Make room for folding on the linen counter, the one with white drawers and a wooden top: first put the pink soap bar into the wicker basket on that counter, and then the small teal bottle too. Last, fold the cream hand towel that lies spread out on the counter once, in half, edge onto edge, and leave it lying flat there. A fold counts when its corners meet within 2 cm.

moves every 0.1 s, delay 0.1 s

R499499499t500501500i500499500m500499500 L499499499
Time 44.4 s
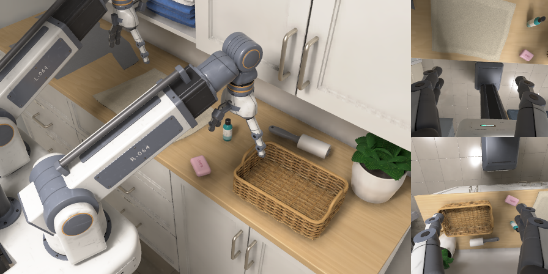C543 R519679439500600500426500567126t500425646i512574647m488574647e498628428 L440675533500600500574500433126t500575645i512426647m488426647e425623515

R498501501500502500500t500509500i500491500m500491500
R497503503500506500500t500512500i500488500m500488500
R495509508500514500500t500511500i500489500m500489500
R492515513500522500500t500508499i500490499m500490499
R489521517500528500500t500507500i500489500m500489500
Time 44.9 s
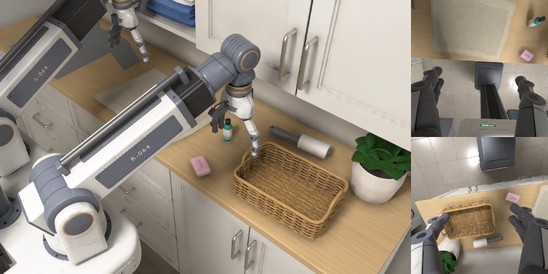C543 R517682442500600500436500577106t500437646i512561647m488561647e498630429 L440675533499600500574500433126t500575645i512426647m488426647e425623515

R488524519500532500500t500506500i500490500m500490500
R488525521500534500500t500506500i500495500m500495500
R488525521501535500500t500507500i500496500m500496500
R487525521501535500500t500500501i500497500m500497500
R487525520500535500500t500511501i500487500m500487500
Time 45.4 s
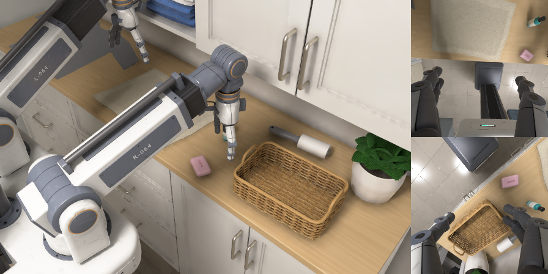C543 R512695452500600500488500599086t500447646i512550647m488550647e493640437 L440675533499600500574500433126t500575645i512426647m488426647e425623515

R487525521500535500500t500502500i500499500m500499500
R488525521500535499500t500506499i500497500m500497500
R488525520501535499500t500498499i500506500m500506500
R487525520501535500500
R487526520501535500500
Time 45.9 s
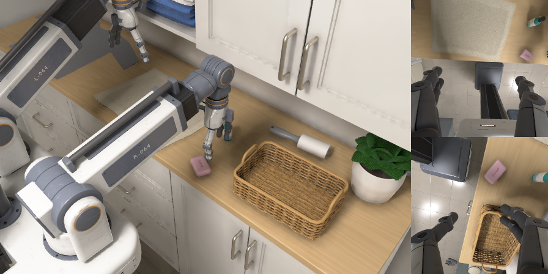C543 R506709463501600500548500588078t500451646i512547647m488547647e488650446 L440675533499600500574500433126t500575645i512426647m488426647e425623515

R488526520500535500500
R489526519500535500500
R489526519501535500500
R488530520501528500500
R486536522501518500500
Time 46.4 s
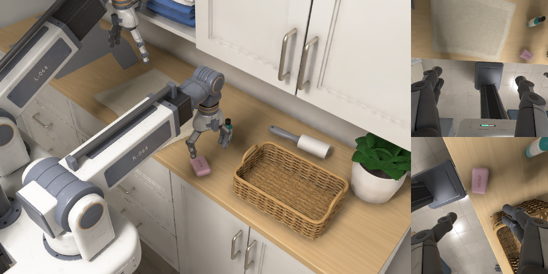C543 R500723474500600500589500545082t500450646i512549647m488549647e484661454 L440675533499600500574500433126t500575645i512426647m488426647e425623515

R486539523500509500500
R487538522
R490531517
R493521511
R496511505
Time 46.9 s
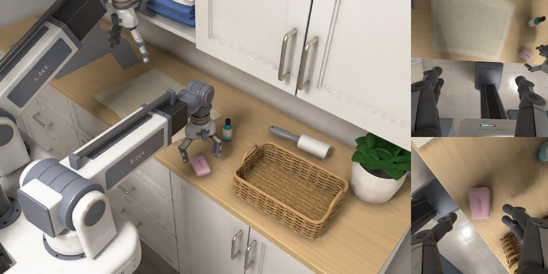C543 R495742485500600499594500534082t500450646i512549647m488549647e480676464 L440675533499600500574500433126t500575645i512426647m488426647e425623515

hold
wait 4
R499498499
hold
R499498499
hold
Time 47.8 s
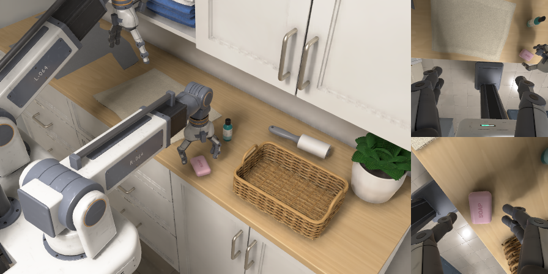C543 R494743485500600500594500534082t500450646i512549647m488549647e480679465 L440675533499600500574500433126t500575645i512426647m488426647e425623515

hold
R500499499t500502500
R500503499t500506500i500496500m500496500
R501509499
R501517498t500503500i500496500m500496500
R501521498t500501500i500496500m500496500
R501519498500499500500i500496500m500496500
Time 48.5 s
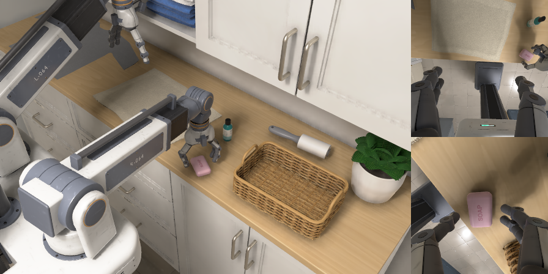C543 R494748485500600500594500534073t500455646i512545647m488545647e480682465 L440675533499600500574500433126t500575645i512426647m488426647e425623515

R501513499t500502500
R500506499i500497500m500497500
Rt500509499i500492499m500492499
R499500499t500501500i500499500m500500499
Ri500501500m500501500
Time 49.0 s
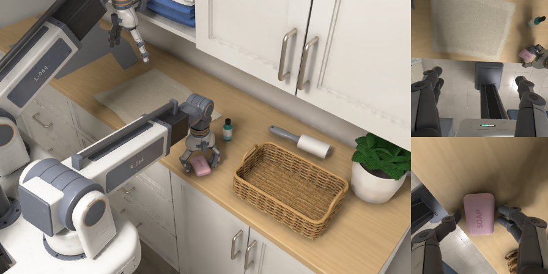C543 R495753485500600500594500535062t500460645i512539646m488539646e481687465 L440675533499600500574500433126t500575645i512426647m488426647e425623515

hold
Rt500505500i500496500m500495500
Rt500505500i500495500m500495500
Rt500505500m500495500
Rt500505500i500495500m500495500
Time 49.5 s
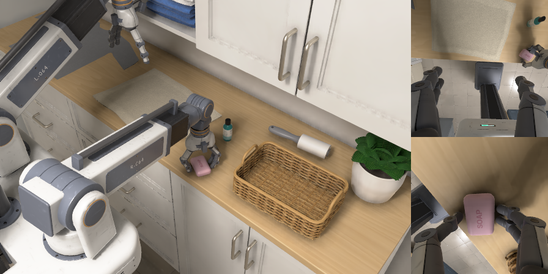C543 R495753485500600500594500535058t500462646i512538646m488537646e480687465 L440675533499600500574500433126t500575645i512426647m488426647e425623515

Rt500505500i500495500m500495500
Rt500505500i500495500m500495500
Rt500505500i500495500m500495500
Rt500506500i500495500m500495500
Rt500501500i500495500m500500501
Rt500504499i500498500m500497500
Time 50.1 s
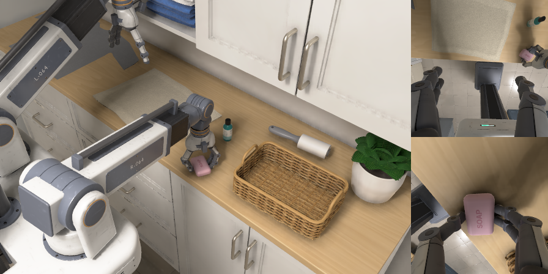C543 R495753485500600500594500535047t500468646i512532647m488533647e480687465 L439675533499600500574500433126t500575645i512426647m488426647e425623515

Rt500511497i500493499m500492499
Rt500517495i500489498m500488497
R500499499t500517495i500488497m500486497
R500494499t500517495i500486497m500485497
R500486499
R499471500m500486497
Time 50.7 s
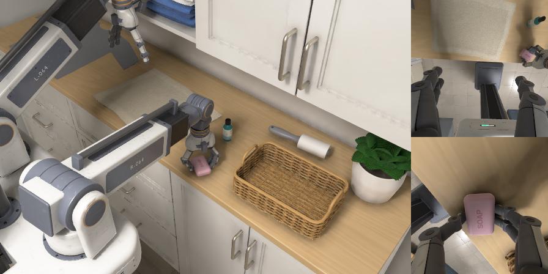C543 R495753485500600500594500535044t500470645i512532646m488532647e480686465 L440675533499600500574500433126t500575645i512426647m488426647e425623515

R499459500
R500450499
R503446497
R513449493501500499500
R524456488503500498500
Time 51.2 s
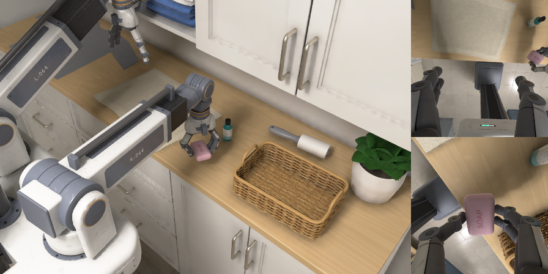C543 R495733484500600500594500535044t500470645i512532646m488532647e481670464 L440675533499600500574500433126t500575645i512426647m488426647e425623515

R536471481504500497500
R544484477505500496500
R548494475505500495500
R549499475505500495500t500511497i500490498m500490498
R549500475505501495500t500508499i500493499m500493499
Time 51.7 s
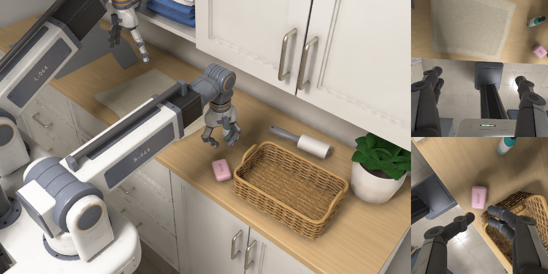C543 R514719475505600507594493535018t500485641i512520644m488520644e492660453 L440675533500600500574500433126t500575645i512426647m488426647e425623515

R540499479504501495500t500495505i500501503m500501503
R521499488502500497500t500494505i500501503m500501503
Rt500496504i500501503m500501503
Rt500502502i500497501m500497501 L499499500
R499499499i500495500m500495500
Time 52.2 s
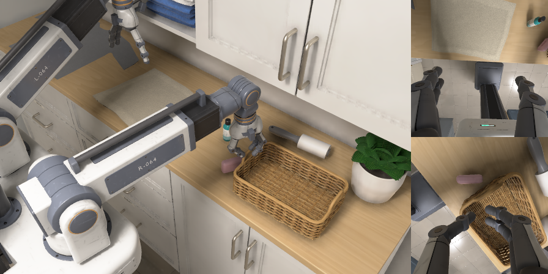C543 R529720467511599512593486534016t500484645i512518646m488517646e502661444 L440675533499600500574500433126t500575645i512426647m488426647e425623515

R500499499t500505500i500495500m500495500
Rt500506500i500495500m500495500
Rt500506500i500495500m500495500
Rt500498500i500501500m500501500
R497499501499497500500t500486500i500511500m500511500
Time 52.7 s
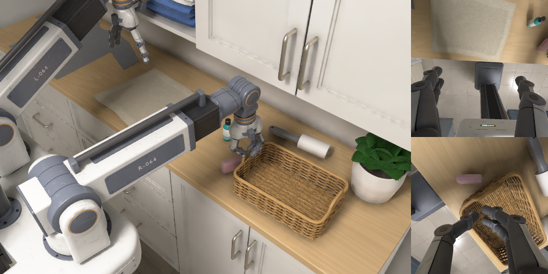C543 R529720467511599512593485534002t500491646i512511647m488511647e502661444 L440675533499600500574500433126t500575645i512426647m488426647e425623515

R495499504498494499500t500478500i500518500m500519500
R492499509496488496500m500516500
R488500513493481494500
R484501517491475493500i500504500
R483502519489472492500
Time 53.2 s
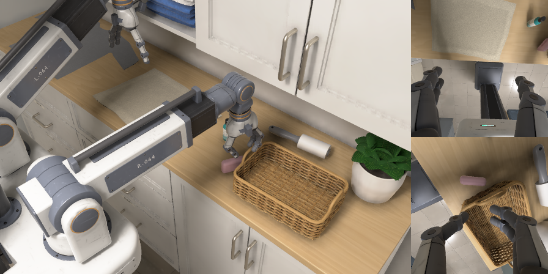C543 R527720470514599508586484549039t500471646i512527647m488528647e499661449 L440675533499600500574500433126t500575645i512426647m488426647e425623515

R483503518489470492500
R484505517489470492500
R486507514489470492500
R489510512489470492500
R491513509489470492500
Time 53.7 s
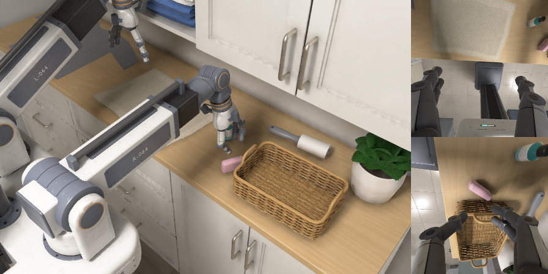C543 R519723479526597499547489587042t500470646i512528647m488529647e487664461 L440675533499600500574500433126t500575645i512426647m488426647e425623515

R494516506489470492500
R496520503489470492500
R498522501490470492500
R500522499490472492500
R501520498491475493500
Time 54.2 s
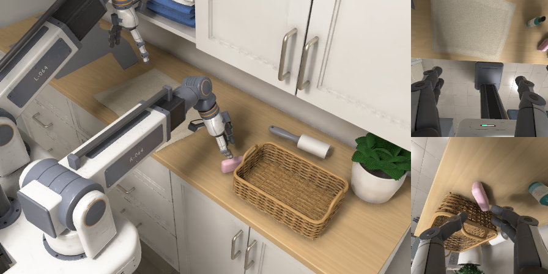C543 R517732483540592497495505600042t500470646i512529647m488529647e478674463 L440675533499600500574500433126t500575645i512426647m488426647e425623515

R501515498493481495500
R500510499496488496500
R500504499498494498500
hold
R500499499
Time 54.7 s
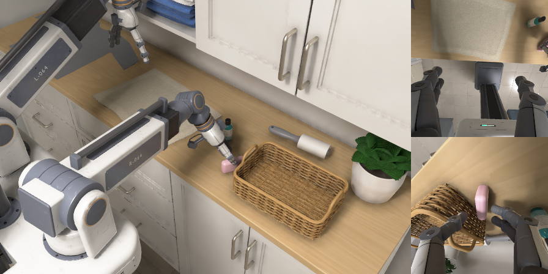C543 R518740482548588501467517593042t500470646i512529647m488529647e474681461 L440675533499600500574500433126t500575645i512426647m488426647e425623515

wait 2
R500502499
R500507499
R500515499500499500500
R501522499
R501521499
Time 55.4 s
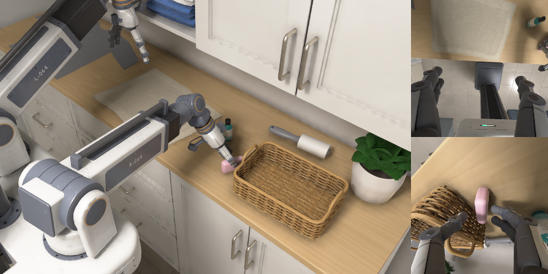C543 R518743482548588501466518593042t500470646i512529647m488529647e475684461 L440675533499600500574500433126t500575645i512426647m488426647e425623515

R501515499
R500507499
hold
hold
hold
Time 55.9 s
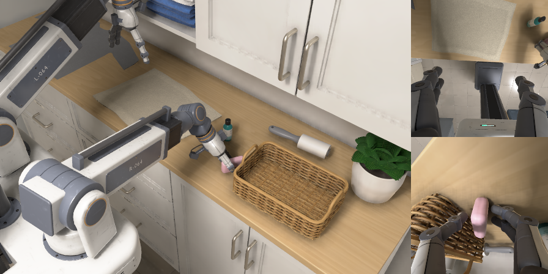C543 R518750482548588501466518592042t500470646i512529647m488529647e475690461 L440675533499600500574500433126t500575645i512426647m488426647e425623515

Rt500506500i500494500m500495500
hold
Rt500506500m500495500
Rt500506500i500494500m500495500
Rt500506500i500494500m500495500
Rt500506500i500494500m500495500
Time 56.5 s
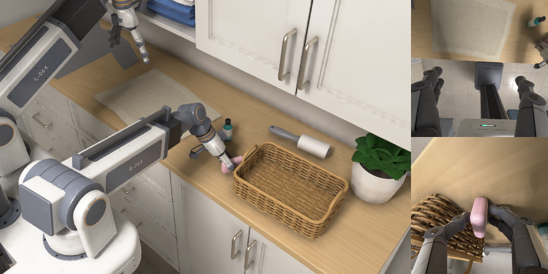C543 R518750482548588501466518592027t500478646i512522647m488523647e475690461 L440675533499600500574500433126t500575645i512426647m488426647e425623515

Rt500506500i500494500m500495500
Rt500501500i500499500m500495500
Rt500500499m500498500
Rt500509496i500493497m500495498
Rt500517493i500487495m500491496
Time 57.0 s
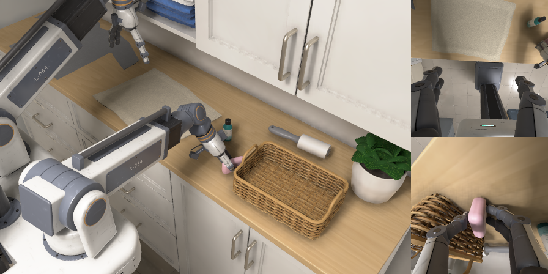C543 R518750482548588501466518592022t500479646i512519648m488518647e475690461 L440675533499600500574500433126t500575645i512426647m488426647e425623515

Rt500523490i500483493m500486494
R500497500i500483494
R500491500t500520492m500485495
R499480500
R499466499t500519492m500485494
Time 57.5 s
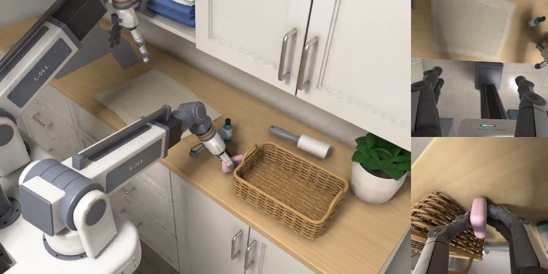C543 R518748482548588501466518592018t500483645i512519647m488518647e476689461 L440675533499600500574500433126t500575645i512426647m488426647e425623515

R499454499
R500446499
R503444497
R509446493501501500500
R518453487504507499500
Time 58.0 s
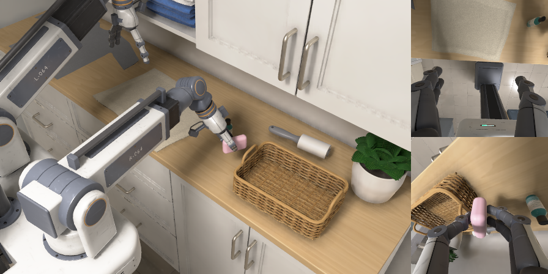C543 R519724482548588501466517592018t500483645i512519647m488518647e475671460 L440675533499600500574500433126t500575645i512426647m488426647e425623515

R529467479509517498500
R538481473514526497500
R544492470515528496500
R545497469515528496500
R546499468514527497500
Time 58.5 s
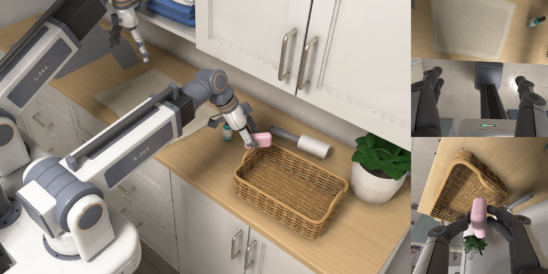C543 R536712469552586500501499600018t500483645i512519647m488518647e486661452 L440675533500600500574500433126t500575645i512426647m488426647e425623515

R546499467514527497500
R546499468514527497500
R545500468515527496500
R544502469515528496500
R538511473512525497500
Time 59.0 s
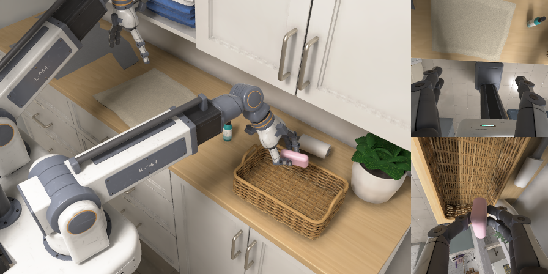C543 R560713453555583496546473585018t500483645i512519647m488518647e504662442 L440675533500600500574500433126t500575645i512426647m488426647e425623515

R526525483504515501500
R513532491498506503500 L499499499
R504527497496501503500
R500516499497500502500
R499506500
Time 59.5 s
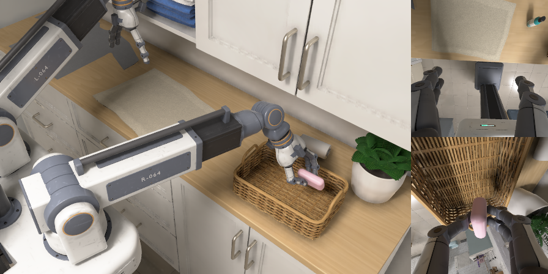C543 R570725446552585489562471573018t500483645i512519647m488518647e516671440 L440675533499600500574500433126t500575645i512426647m488426647e425623515

hold
Rt500518493i500482493m500484494
hold
hold
R499501499499500501500
R499505499497500503500
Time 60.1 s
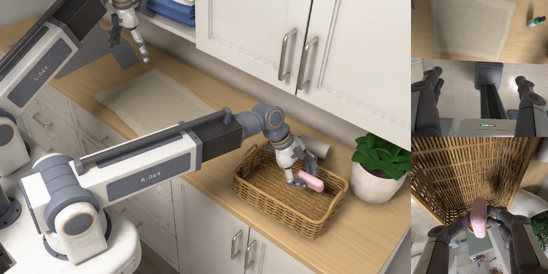C543 R570726446552585488562472573018t500482645i512519647m488518647e516672440 L440675533499600500574500433126t500575645i512426647m488426647e425623515

R499512500494500506500
R499518500491500508500
R500523500489500510500
R500525500488500511500
R500525500488500511500
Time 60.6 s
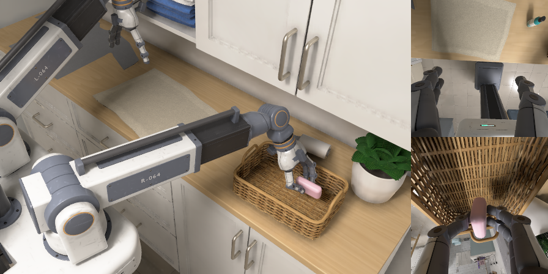C543 R570734446542588478564488576018t500482645i512518647m488518647e522677446 L440675533499600500574500433126t500575645i512426647m488426647e425623515

R499523500490500510500
R499519500493500508500
R499514500495500505500
R499511500
R499509500
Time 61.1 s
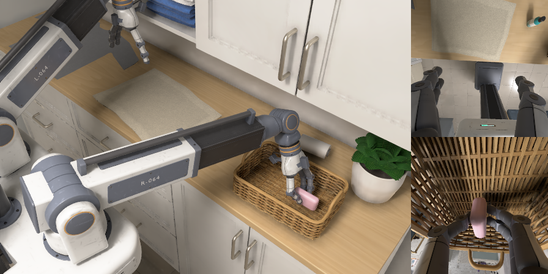C543 R569745445528589464564510576018t500482645i512519647m488518647e531686454 L440675533499600500574500433126t500575645i512426647m488426647e425623515

R499505499
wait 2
Rt500509497i500491497m500492497
Rt500499500i500499500m500499500
Rt500499500i500501500m500501500
Rt500498500i500503500m500503500
Rt500497500i500504500m500504500
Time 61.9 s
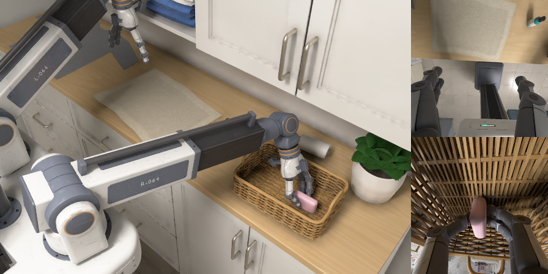C543 R569748446528589464564511576021t500480646i512519647m488519647e531689454 L440675533499600500574500433126t500575645i512426647m488426647e425623515

Rt500492500i500508500m500508500
Rt500484500i500515500m500515500
Rt500483500i500516500m500516500
hold
hold
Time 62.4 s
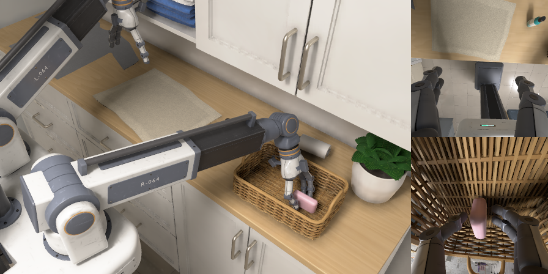C543 R569748445527589464564511576049t500466646i512533647m488532647e531689454 L440675533499600500574500433126t500575645i512426647m488426647e425623515

hold
hold
Rm500501500
hold
R500498500
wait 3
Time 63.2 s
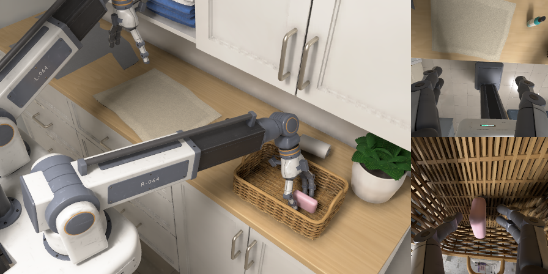C543 R569748446527589464564511576061t500460646i512539647m488539647e532689454 L440675533499600500574500433126t500575645i512426647m488426647e425623515

R499495499501500499500
R499489499503500497500
R498478498507500494500
R498465498511500491500
R497454499515500487500
R495448501519500483500
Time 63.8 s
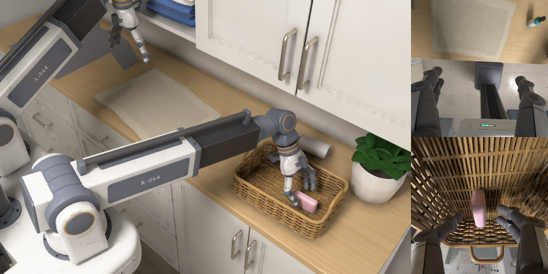C543 R569740445534590472565499576061t500460646i512539647m488539647e527682450 L440675533499600500574500433126t500575645i512426647m488426647e425623515

R489450508519500485500
R482458520517499490500
R475471533514498496500
R470485540511497500500
R468494543509497503500
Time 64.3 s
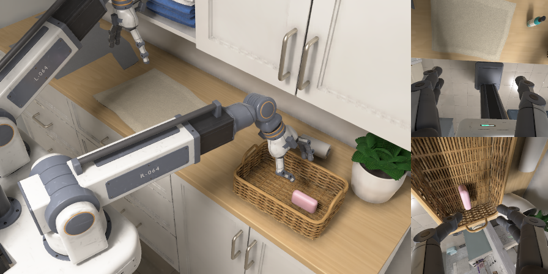C543 R563719454552585498561464571061t500460646i512539647m488539647e510666441 L440675533499600500574500433126t500575645i512426647m488426647e425623515

R467498543507497505500
R467499544505497505500
R467499544505497505500
R467499544506497506500
R467498543506497506500
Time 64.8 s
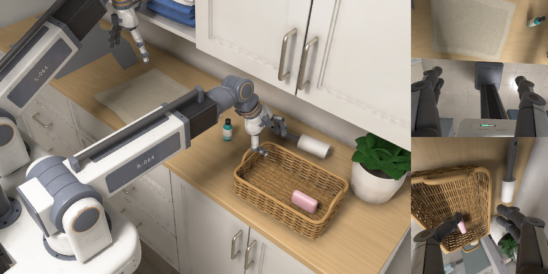C543 R547717477547588511560460570061t500460646i512539647m488539647e500664454 L440675533499600500574500433126t500575645i512426647m488426647e425623515

R467498543506497505500
R467499543507497505500
R467499544507497505500
R467499544507497505500
R468501543507497504500
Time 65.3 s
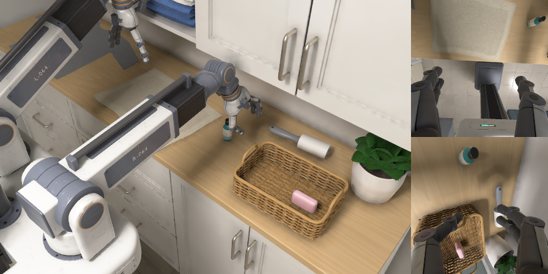C543 R531717500538590523560458568061t500460646i512539647m488539647e491663467 L439675533499600500574500433126t500575645i512426647m488426647e425623515

R468505542508497505500
R474515534506497505500
R483528522502498504500
R492532510499499502500
R497525503499500501500
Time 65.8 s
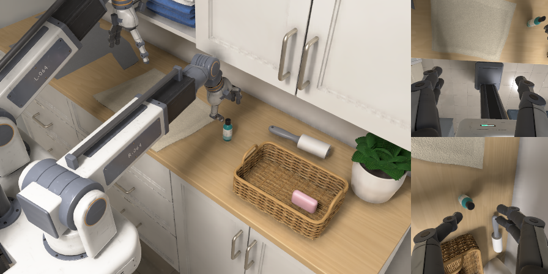C543 R517724520530590532560456566061t500460646i512539647m488539647e485668479 L439675533499600500574500433126t500575645i512426647m488426647e425623515

R499514499499500501500
hold
hold
hold
R500502499t500504500i500496500m500496500
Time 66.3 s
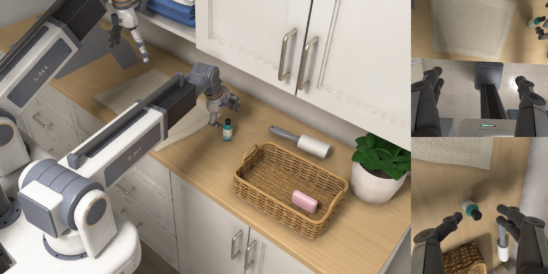C543 R517731520528591531561458567061t500460646i512539647m488539647e485674480 L439675533499600500574500433126t500575645i512426647m488426647e425623515

R500506499499500501500i500497499m500497499
R500514499496500504500t500510498i500492498m500492499
R501519499492500507500t500502500i500498500m500498500
R502523500486500512500t500509498i500493499m500493499
R502523500482500516500t500497501i500501501m500501501
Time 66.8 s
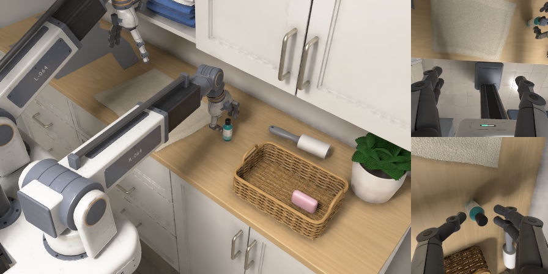C543 R517738520522595524564468570049t500467645i512534646m488533646e488677483 L439675533499600500574500433126t500575645i512426647m488426647e425623515

R502517501482500516500
R501510500485500513500t500495501
R500503500491500508500i500501500m500501500
hold
R499498499499500501500
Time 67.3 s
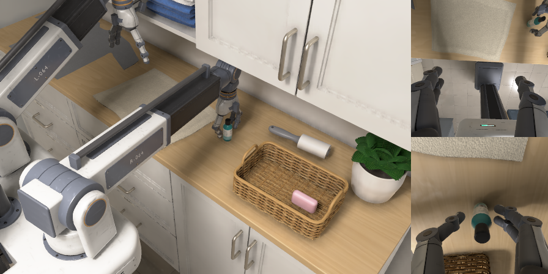C543 R517745520500600500567500574051t500465646i512534647m488534647e502681499 L440675533499600500574500433126t500575645i512426647m488426647e425623515

hold
hold
R503499498t500504500i500496500m500496500
R505499497t500505500i500495500m500495500
R504499497t500505500i500495500m500495500
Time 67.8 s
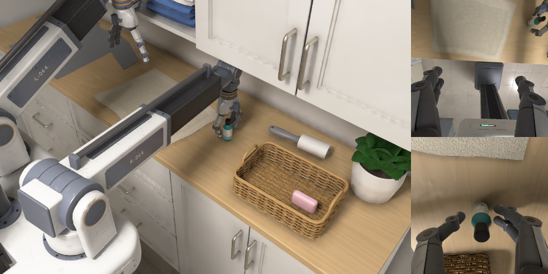C543 R518745520500600500567500574048t500466646i512532647m488532647e503681499 L439675533499600500574500433126t500575645i512426647m488426647e425623515

Rt500505500i500495500m500495500
Rt500505500i500495500m500495500
R500498499t500505500i500495500m500495500
Rt500505500i500495500m500495500
Rt500505500i500495500m500495500
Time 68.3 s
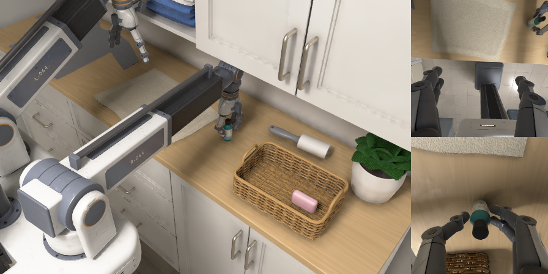C543 R519745519500600500567500574033t500474646i512525647m488525647e504681499 L440675533499600500574500433126t500575645i512426647m488426647e425623515

Rt500505500i500495500m500495500
Rt500505500i500495500m500495500
Rt500501500i500499500m500495500
R499499499501500499500m500495500
R499499499503500497500t500502499i500498499m500499500
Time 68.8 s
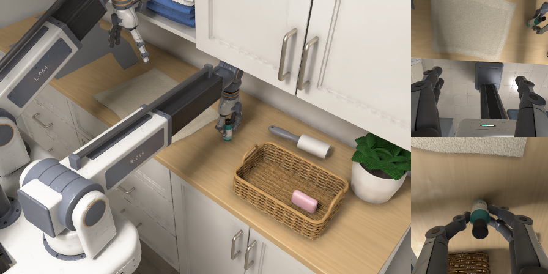C543 R519745519500600500567500574025t500478646i512522647m488518647e504681499 L440675533499600500574500433126t500575645i512426647m488426647e425623515

R499498498507500494500t500508498i500494499m500497499
R498493498512500490500t500512496i500491497m500494497
R498485497516500486500m500493497
R497471497518500484500i500491497
R498459497518500484500m500493498
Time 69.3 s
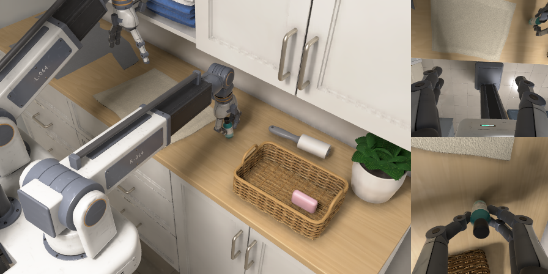C543 R519742519516597518565476572022t500479645i512521647m488518646e496680490 L440675533499600500574500433126t500575645i512426647m488426647e425623515

R500450495516500486500
R504448490512500489500t500512496i500490497m500492497
R512455479t500513496i500489497m500491497
R519466468501499499500t500514495i500488496m500490497
R525481459498499502500
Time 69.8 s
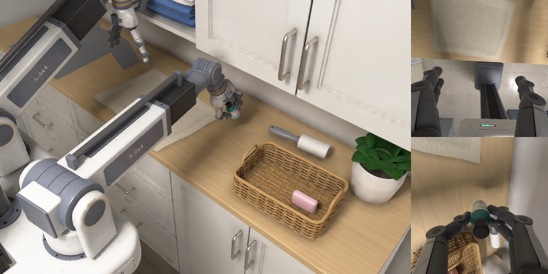C543 R522718513533587536558451565022t500480646i512521647m488517646e486666472 L439675533499600500574500433126t500575645i512426647m488426647e425623515

R529491454497499503500
R530497452497499502500
R530498452498499501500
R529499452498499500500
R530499452498500501500
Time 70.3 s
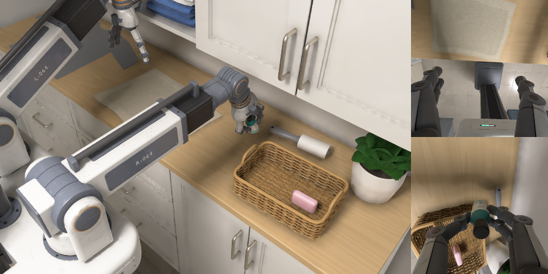C543 R536715490529589534559455568022t500480645i512521647m488517646e498661455 L440675533500600500574500433126t500575645i512426647m488426647e425623515

R530499452497500502500
R530499454496499503500
R527504458495499503500
R522509464495500503500
R513513478
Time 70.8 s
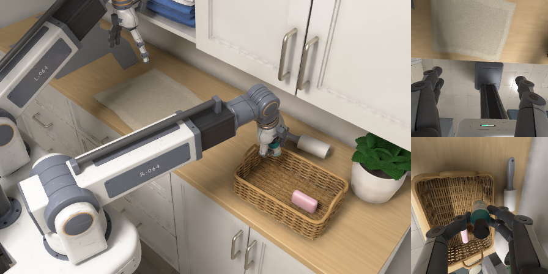C543 R550717467525593528559462571022t500480645i512521647m488517646e512661438 L440675533499600500574500433126t500575645i512426647m488426647e425623515

R505512491
R500508498
hold
hold
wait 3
R499498500
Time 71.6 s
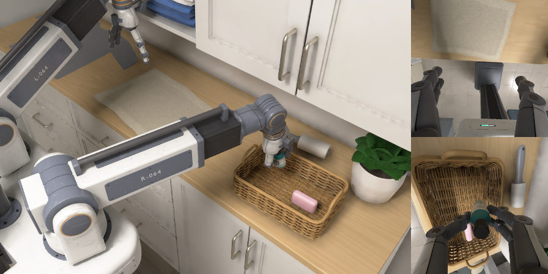C543 R553721463524593527560464571022t500480645i512521647m488517646e516664435 L440675533499600500574500433126t500575645i512426647m488426647e425623515

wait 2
R499503500
R499508500499500501500
R499517500497500503500
R500524500494500505500
R500530500490500508500
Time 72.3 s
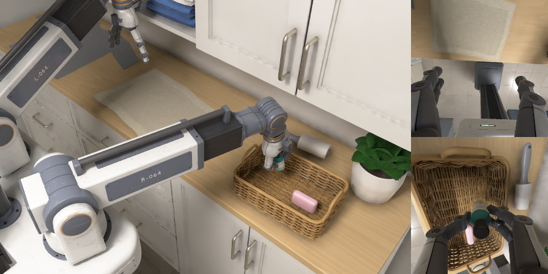C543 R553727463522595524561468572022t500480645i512521647m488517646e516667436 L440675533499600500574500433126t500575645i512426647m488426647e425623515

R501530501487500511500
R501526501487500511500
R501521501488500510500
R500516500491500508500
R499511500494500506500
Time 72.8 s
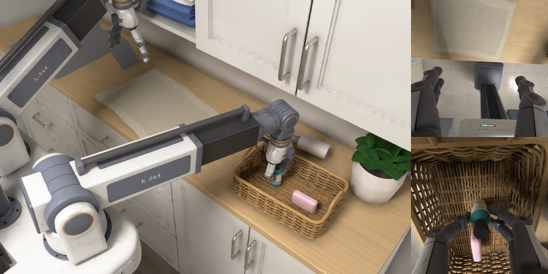C543 R553741463504600504564494576022t500480645i512521647m488517646e527676447 L440675533499600500574500433126t500575645i512426647m488426647e425623515

R499506499497500503500
hold
hold
Rt500510497i500491498m500493498 L498501501501502500500t500496500i500504500m500504500
Rt500503499i500497499m500497499 L496503502501504499500t500488500i500512500m500512500
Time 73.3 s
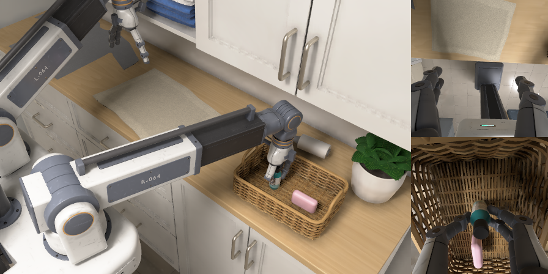C543 R553743463500600500565500576022t500480645i512521647m488517646e531679450 L440675533499600500574500433126t500575645i512426647m488426647e425623515

Rt500499500i500501500m500501500 L493507505501508500500t500488500i500512500m500512500
Rt500498500i500502500m500502500 L490511508500511500500t500490500i500511500m500511500
Rt500497500i500503500m500503500 L488515510500514500500t500493500i500511500m500511500
Rt500496500i500504500m500504500 L486516511501516500500t500494500i500511500m500511500
Rt500489500i500511500m500513500 L486516512502517500500t500495500i500511500m500511500
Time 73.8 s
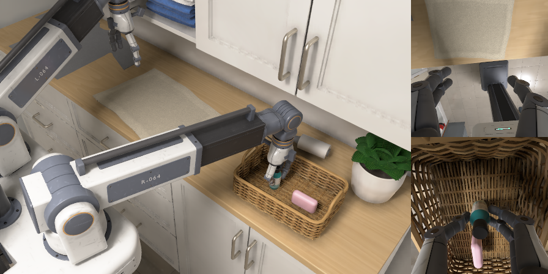C543 R553743463500600500565499576028t500476646i512523647m488520647e531679450 L436681537500600501561500421098t500560646i512444647m488444647e422627517

R499498500t500489500m500514500 L485517512501517500500t500494500i500511500m500511500
R499493499502500498500m500511500 L486517512501517500500t500493500i500511500m500511500
R498485499506500494500 L486517512501516500500t500492500i500511500m500511500
R495472499513500489500 L486516512502517500500t500491500i500511500m500511500
R489463501518500485500 L485517511502517500500t500491500i500505500m500505500
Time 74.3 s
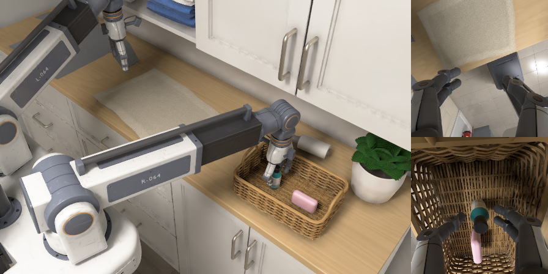C543 R553740463506600506564492576051t500465646i512534647m488534647e529677448 L429690544500600502535502406072t500550646i512460647m488460647e416635521

R478462507516500486500 L485517511502517500500t500491500i500504500m500504500
R467469513510501491500 L485517512501516500500t500491500
R458480520503502498500 L486517513501517500500t500499499i500503499m500503499
R452491522499502502500 L486517513501517500500t500489498i500511498m500511498
R450497524497502503500 L486517512501517500500t500498500i500502500m500502500
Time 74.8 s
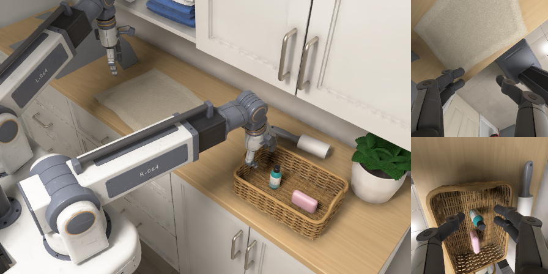C543 R538725470521595523563469571052t500465646i512534647m488534647e507667441 L422699550502600504505504400056t500539646i512466646m488466646e410643526

R449498524497502503500 L486517511501517500500t500488498i500507499m500507499
R449499524497502503500 L486517511502517500500t500501501i500495501m500495501
R449499523498501503500 L486517512502517500500
R449499523498501503500 L486517512502517500500t500504501
R449499523497502503500 L486517512501516500500
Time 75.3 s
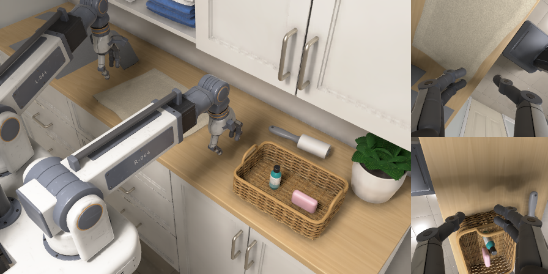C543 R513725483517597518566475571052t500465646i512534647m488534647e487666452 L415709557503600505475506403049t500534646i512468647m488468647e404650530

R450499524497502503500 L486517511501516500500
R450499524498502503500 L486517512501517500500
R450499524498502503500 L487517511501517500500
R449498524498502503500 L487517511502517500500
R449498524498501504500 L487518511502517500500
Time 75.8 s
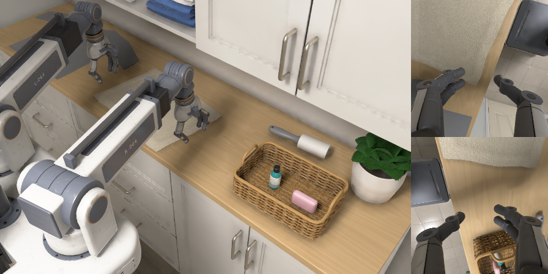C543 R487725496514598512570482569052t500465646i512534647m488534647e469665464 L408718563505600505448507415051t500535646i512466647m488466647e398658536

R450499523498501504500 L487518511501517500500
R450501523497502503500 L486520512501515500500
R451504523497502503500 L484523514501512500500
R455514521498502503500 L482528516501508500500
R461526518498501503500 L481532517
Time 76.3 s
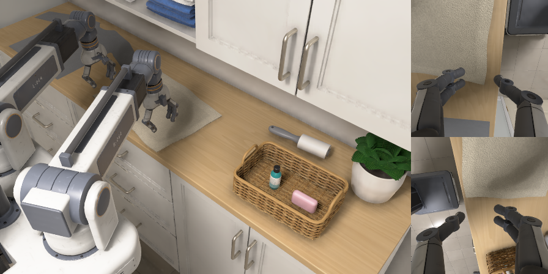C543 R462726509509599507573489568052t500465646i512534647m488534647e451665478 L401730570507600505428509431051t500535646i512466647m488466647e392667542

R473537512 L481532517
R485540506 L483529515
R495532501 L488522511
R499520500 L492514506
R500508499 L496506502
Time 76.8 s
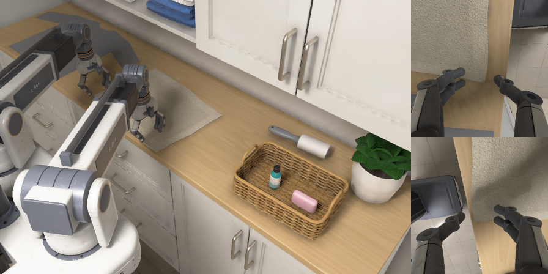C543 R452744513507600505573491568052t500465646i512534647m488534647e443678485 L393744578507600505427509432051t500535646i512466647m488466647e385679550

hold
L500498499
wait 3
R501499499 L500498499
L500497498
R501499499
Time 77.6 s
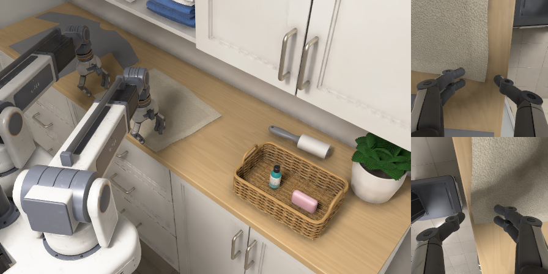C543 R452745513507600506573491568052t500465646i512534647m488534647e443680485 L392745578507600506427509432051t500535646i512466647m488466647e384681550

hold
hold
R503503499t500502500i500498500m500498500 L503503499t500497500i500502500m500502500
R505508499t500507499i500495499m500495499 L507508499t500491498i500507499m500507499
R508513500t500503499i500498499m500498499 L510513499t500496499i500503499m500503499
R508514500t500507498i500494499m500494499 L510514499t500490498i500508499m500508499
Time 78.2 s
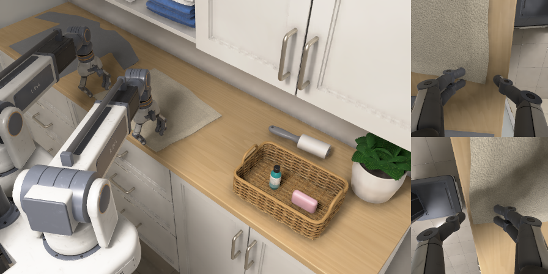C543 R453747513507600506573491568048t500467646i512532647m488532647e444682485 L394747578507600505427509432046t500532645i512468647m488468647e385682550

R506513500t500499500i500500501m500500501 L507513499t500503501i500499501m500499501
R503510500i500501501 L503510499i500498501m500498501
R501508499 L501508499
R500506499i500501500m500501500 L500507499
R500505499t500497501 L500506499t500504501
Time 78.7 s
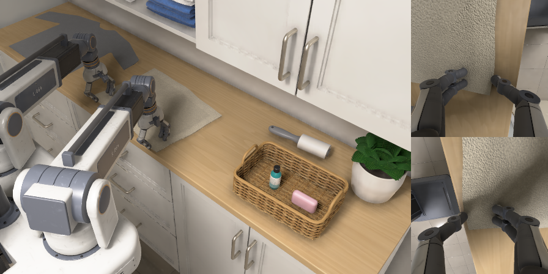C543 R456753514507600506573491568043t500470645i512530647m488531647e446687486 L397753578507600506427509432042t500529645i512470647m488470647e388687551

hold
Rt500495502 Lt500506502m500499500
Rt500494502 Lt500507502
Rt500500502i500495500m500496500 Lt500500502i500504500m500504500
Rt500502502m500495500 Lt500498502i500505500m500505500
Rt500503501i500494500m500495500 Lt500498501i500505500
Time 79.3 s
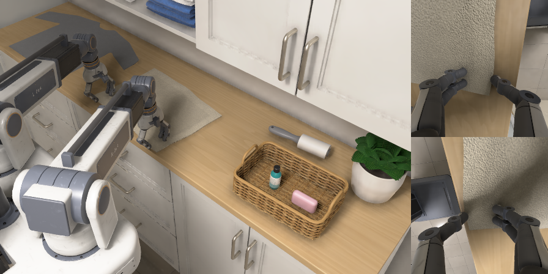C543 R455753514506600506573492568041t500472645i512530647m488530647e447687486 L396753578506600505427508432040t500528644i512470647m488471647e388687551

Rt500503501i500494500m500495500 Lt500497501i500506500m500505500
Rt500504501i500494500m500495500 Lt500496501i500506500m500505500
Ri500494500m500495500 Li500506500m500505500
Ri500494500m500495500 Lt500496501i500506500m500505500
Rt500505500i500494500m500495500 Lt500496501i500506500m500505500
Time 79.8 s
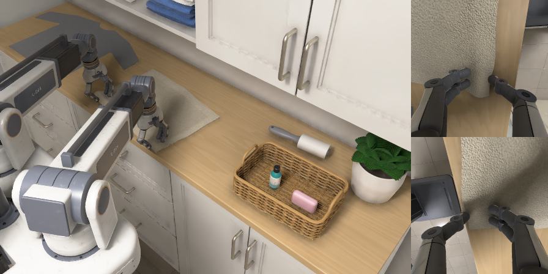C543 R455753513506600505573492568032t500474646i512523647m488524647e446687486 L396753578506600505427508432029t500524645i512477647m488477647e388687551

Rt500505500i500494500m500495500 Li500506500m500505500
Rt500505500i500493499m500494500 Lt500496500i500507499m500505500
Rt500505500i500493499m500494500 Lt500496500i500507499m500505500
Rt500505500i500493499m500494499 Lt500496500i500507499m500506500
Rt500505500m500494499 Lt500496501
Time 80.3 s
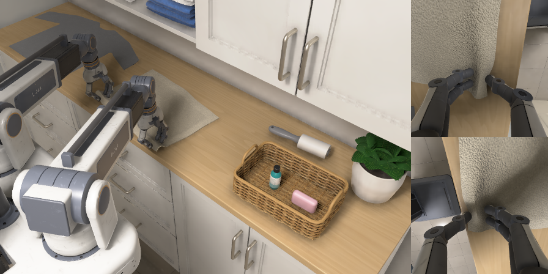C543 R455753513506600506573492568021t500478645i512516647m488518647e446687486 L397753578507600506427509432018t500518645i512482647m488482647e388687551

Ri500495500m500494500 Lt500497501i500501500m500506500
Rt500504501i500495500 Lt500497501m500506500
Rt500504501i500495500m500494500 Lt500496501m500503500
Rt500504500i500494499m500499499 Lt500496501m500500499
R500505499t500505500i500494499 Lt500495500
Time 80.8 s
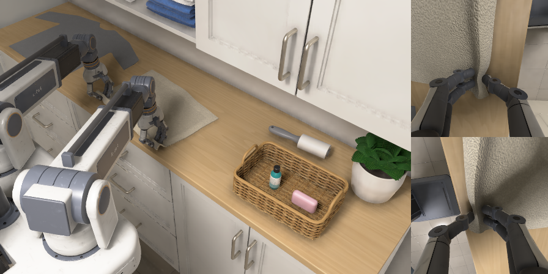C543 R456753514507600506573491568011t500484645i512511647m488514647e446687486 L397753578507600506427510433010t500512645i512483647m488485647e388687550

Rt500505500i500494499 Lt500495500
Ri500499500 Lt500495500
Rt500504500 Lt500495500m500499500
Rt500504500m500501500 Lt500495500i500501500
Rt500504500 Lt500495498i500505499m500503500
Rt500501500 Lt500487492i500513495m500512496
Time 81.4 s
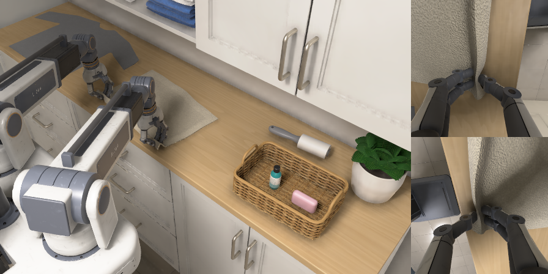C543 R455753514507600506573490568005t500491645i512511647m488515646e446687486 L396753578507600506427509433005t500505646i512482647m488483646e388687550

Rt500509496i500491497m500492498 Lt500478486i500521492m500519493
Rt500518490i500484493m500484494 Lt500477485i500522491m500520492
Rt500524485i500479490m500479491
Li500520492
Rt500523486
hold
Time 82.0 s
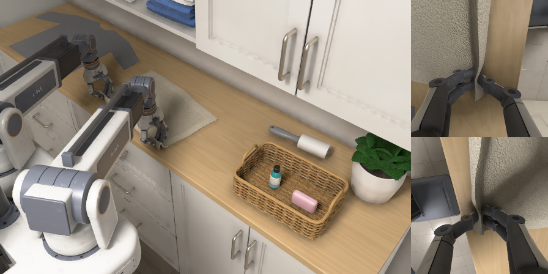C543 R456753514507600506573490567001t500492644i512510646m488512645e446687486 L397754578507600506427510433000t500503644i512484645m488486645e388688550

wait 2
R500503499 L499503499
R499499498499500501500 L498499498499500501500
R498493497 L497493497
R496481495498500502500 L495481495498500502500
R494470492498500502500 L493469493498500503500
R492463490498500502500 L491462491498500503500
R490462488497500503500 L489461489497500503500
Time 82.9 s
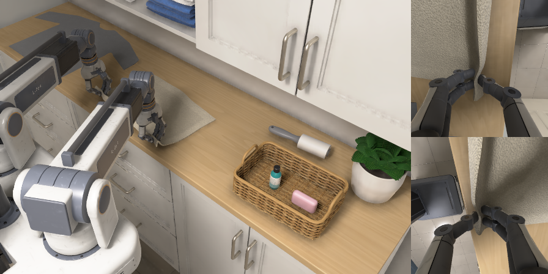C543 R454747512505600505573493568001t500492644i512510646m488512645e446682485 L395747577505600504427506432000t500503644i512485645m488486645e387682549

R489463488497500503500 L489462489497500503500
R489467489497500502500 L489466490498500502500
R492475492498500501500 L491474492498500502500
R495484494499500501500 L494483494
R498492497 L498492497
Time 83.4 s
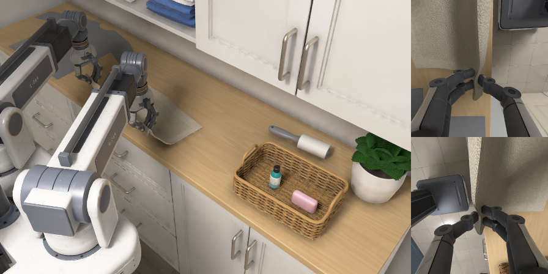C543 R449730507501600500574499568001t500492644i512510646m488511645e443668482 L390730572501600500426501432000t500503644i512485645m488486645e385668547

hold
hold
hold
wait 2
R506499502 L505498502
R512498506 L511498506
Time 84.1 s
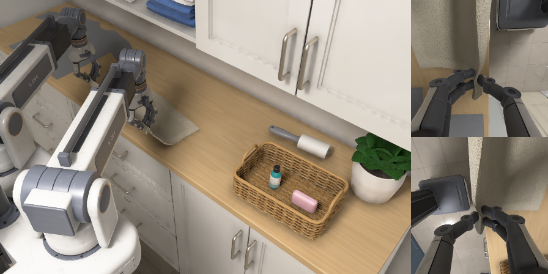C543 R448728507500600500574500568001t500492644i512510646m488511645e443666482 L389728571500600500426500432000t500503644i512485645m488486645e385666547

R522498513 L520498512
R530498519500499500500 L528499518500499500500
R536502524 L533503522501499499500
R537506525500499500500 L534508523502499498500
R534515524 L531516522503500498500
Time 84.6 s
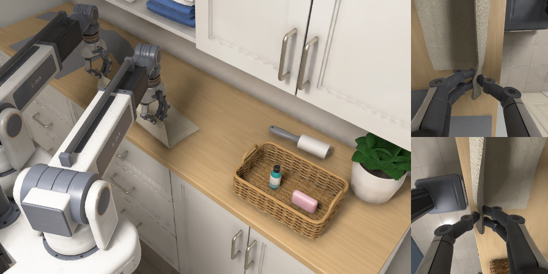C543 R460728514500600500573500568001t500492644i512510646m488511645e453666490 L400728578500600500427500432000t500503644i512485645m488486645e394667554

R530522523 L527523521503500498500
R526528522 L523529519
R522531520 L520530518500500500500
R518528516 L516526515499500501500
R514523512 L512520512498500501500
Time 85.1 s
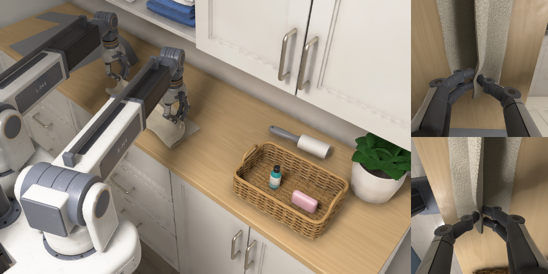C543 R475740526500600500573500569001t500492644i512510646m488511645e466676503 L414741589502600502427503432000t500503644i512485645m488486645e405677564

R509516508 L508514508499500501500
R506511505 L506510505499500501500
R503505502
hold
hold
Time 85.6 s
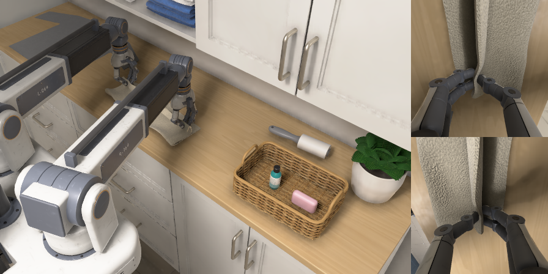C543 R480749531500600500573500569001t500492644i512510646m488511645e471684508 L419749593500600500427500432000t500503644i512485645m488486645e411684570

L500499499
R500499499
hold
hold
L499499499
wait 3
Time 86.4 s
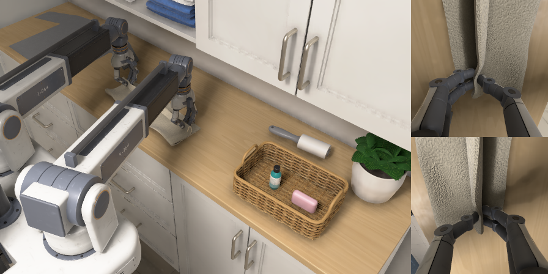C543 R480749531500600500573500568001t500492644i512510646m488511645e471684508 L418749593501600500427500432000t500503644i512485645m488486645e410684570

Rt500520488i500482492m500486494 Lt500482488i500517493m500515494
Rt500506496i500494497m500496498 Lt500497496i500508498m500506498
Rt500490500i500508500m500507501 Lt500515501i500497501m500495501
Rt500484501i500513500m500511501 Lt500520501i500492501m500490501
Rt500483502i500514501m500512502 Lt500521501i500490501m500489501
Rt500490501i500509501m500507501 Lt500512501i500493501m500493501
Rt500497500i500503500 Lt500504500i500498500
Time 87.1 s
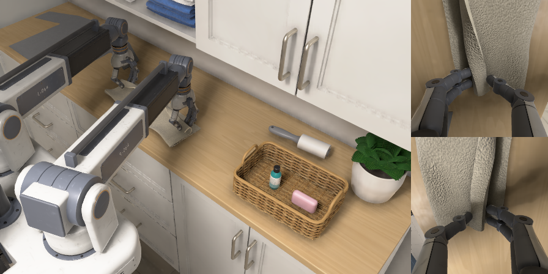C543 R480749531500600500573500569028t500477646i512522646m488522647e471684508 L418749593500600500427500432028t500523645i512478647m488478646e410684570

Lt500499500
R500496499501500500500 L500496499501500500500t500498500i500503500m500502500
R500491498503500499500 L500492499503500499500t500494499i500505499m500505499
R499483498505500498500 L499485498506500498500t500491498i500508498m500508498
R499476497508500497500 L499478497510500497500t500494498i500506498m500506498
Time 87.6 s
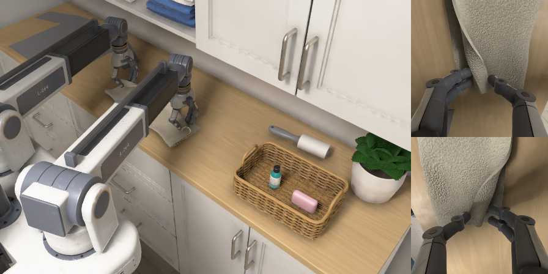C543 R480747531501600502573498569030t500476645i512523646m488523647e471683507 L418747594501600502427503432025t500522645i512480646m488479646e410683569

R497472496509500497500 L497473495512500496500t500498500i500503500m500503500
R493472492507500498500 L495472493512500496500
R486473486 L489473488t500507502i500493502m500494502
R478473478498500501500 L481473481500500500500i500493501
R473474472495500502500 L473473474494500502500t500505501
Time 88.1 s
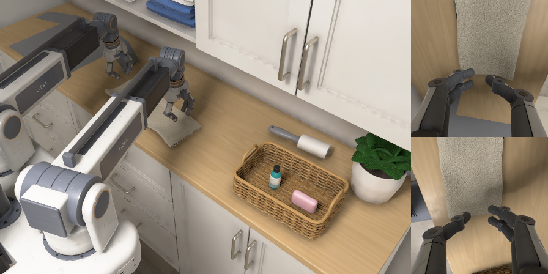C543 R476734527505599512573488568030t500476645i512523646m488523647e466673497 L415735590506598518428517433022t500521645i512481646m488481646e405674556

R470474470494500502500 L468473470491500503500m500497500
R470476470494500502500 L468474470490500503500
R472478472494500502500 L470475471491500503500
R478482478495500502500 L476480476493500503500
R485487485496500501500 L483485483495500503500
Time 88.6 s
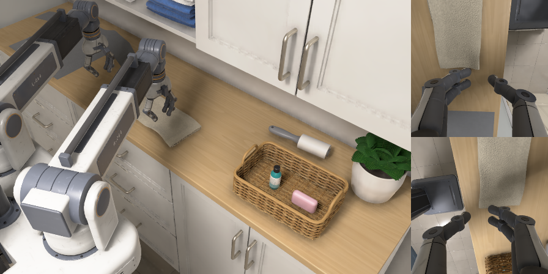C543 R461722513501600503573497569030t500476645i512523646m488523647e455662488 L400722576502600504427504432029t500524645i512477647m488477647e394663550

R492492491498500501500 L491491491497500502500
hold
L499499499499500500500
L500499499
hold
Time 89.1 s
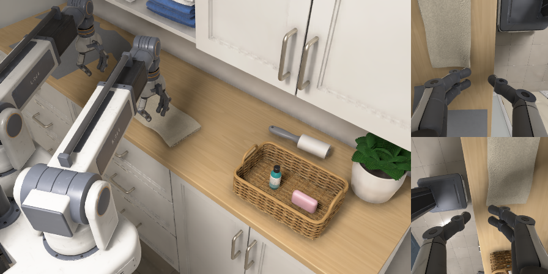C543 R458719510500600500573500569030t500476645i512523646m488523647e452660486 L396720573500600500427500432030t500524645i512477647m488477647e391659548

hold
hold
hold
hold
hold
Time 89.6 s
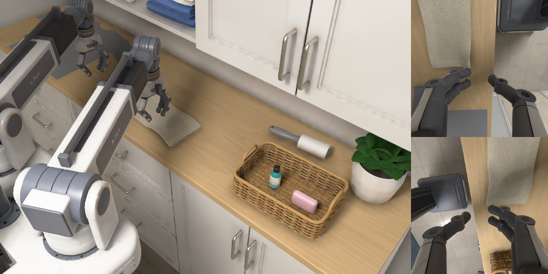C543 R458720510500600500573500569030t500476645i512523646m488523647e452660486 L396720573500600500427500432030t500524645i512477647m488477647e391659548

hold
hold
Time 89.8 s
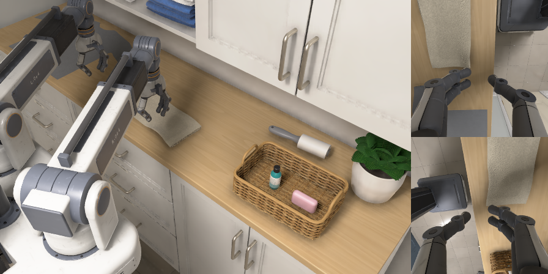C543 R458720510500600500573500569030t500476645i512523646m488523647e452660486 L396720573500600500427500432030t500524645i512477647m488477647e391659548

hold
hold
hold
hold
hold
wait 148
done
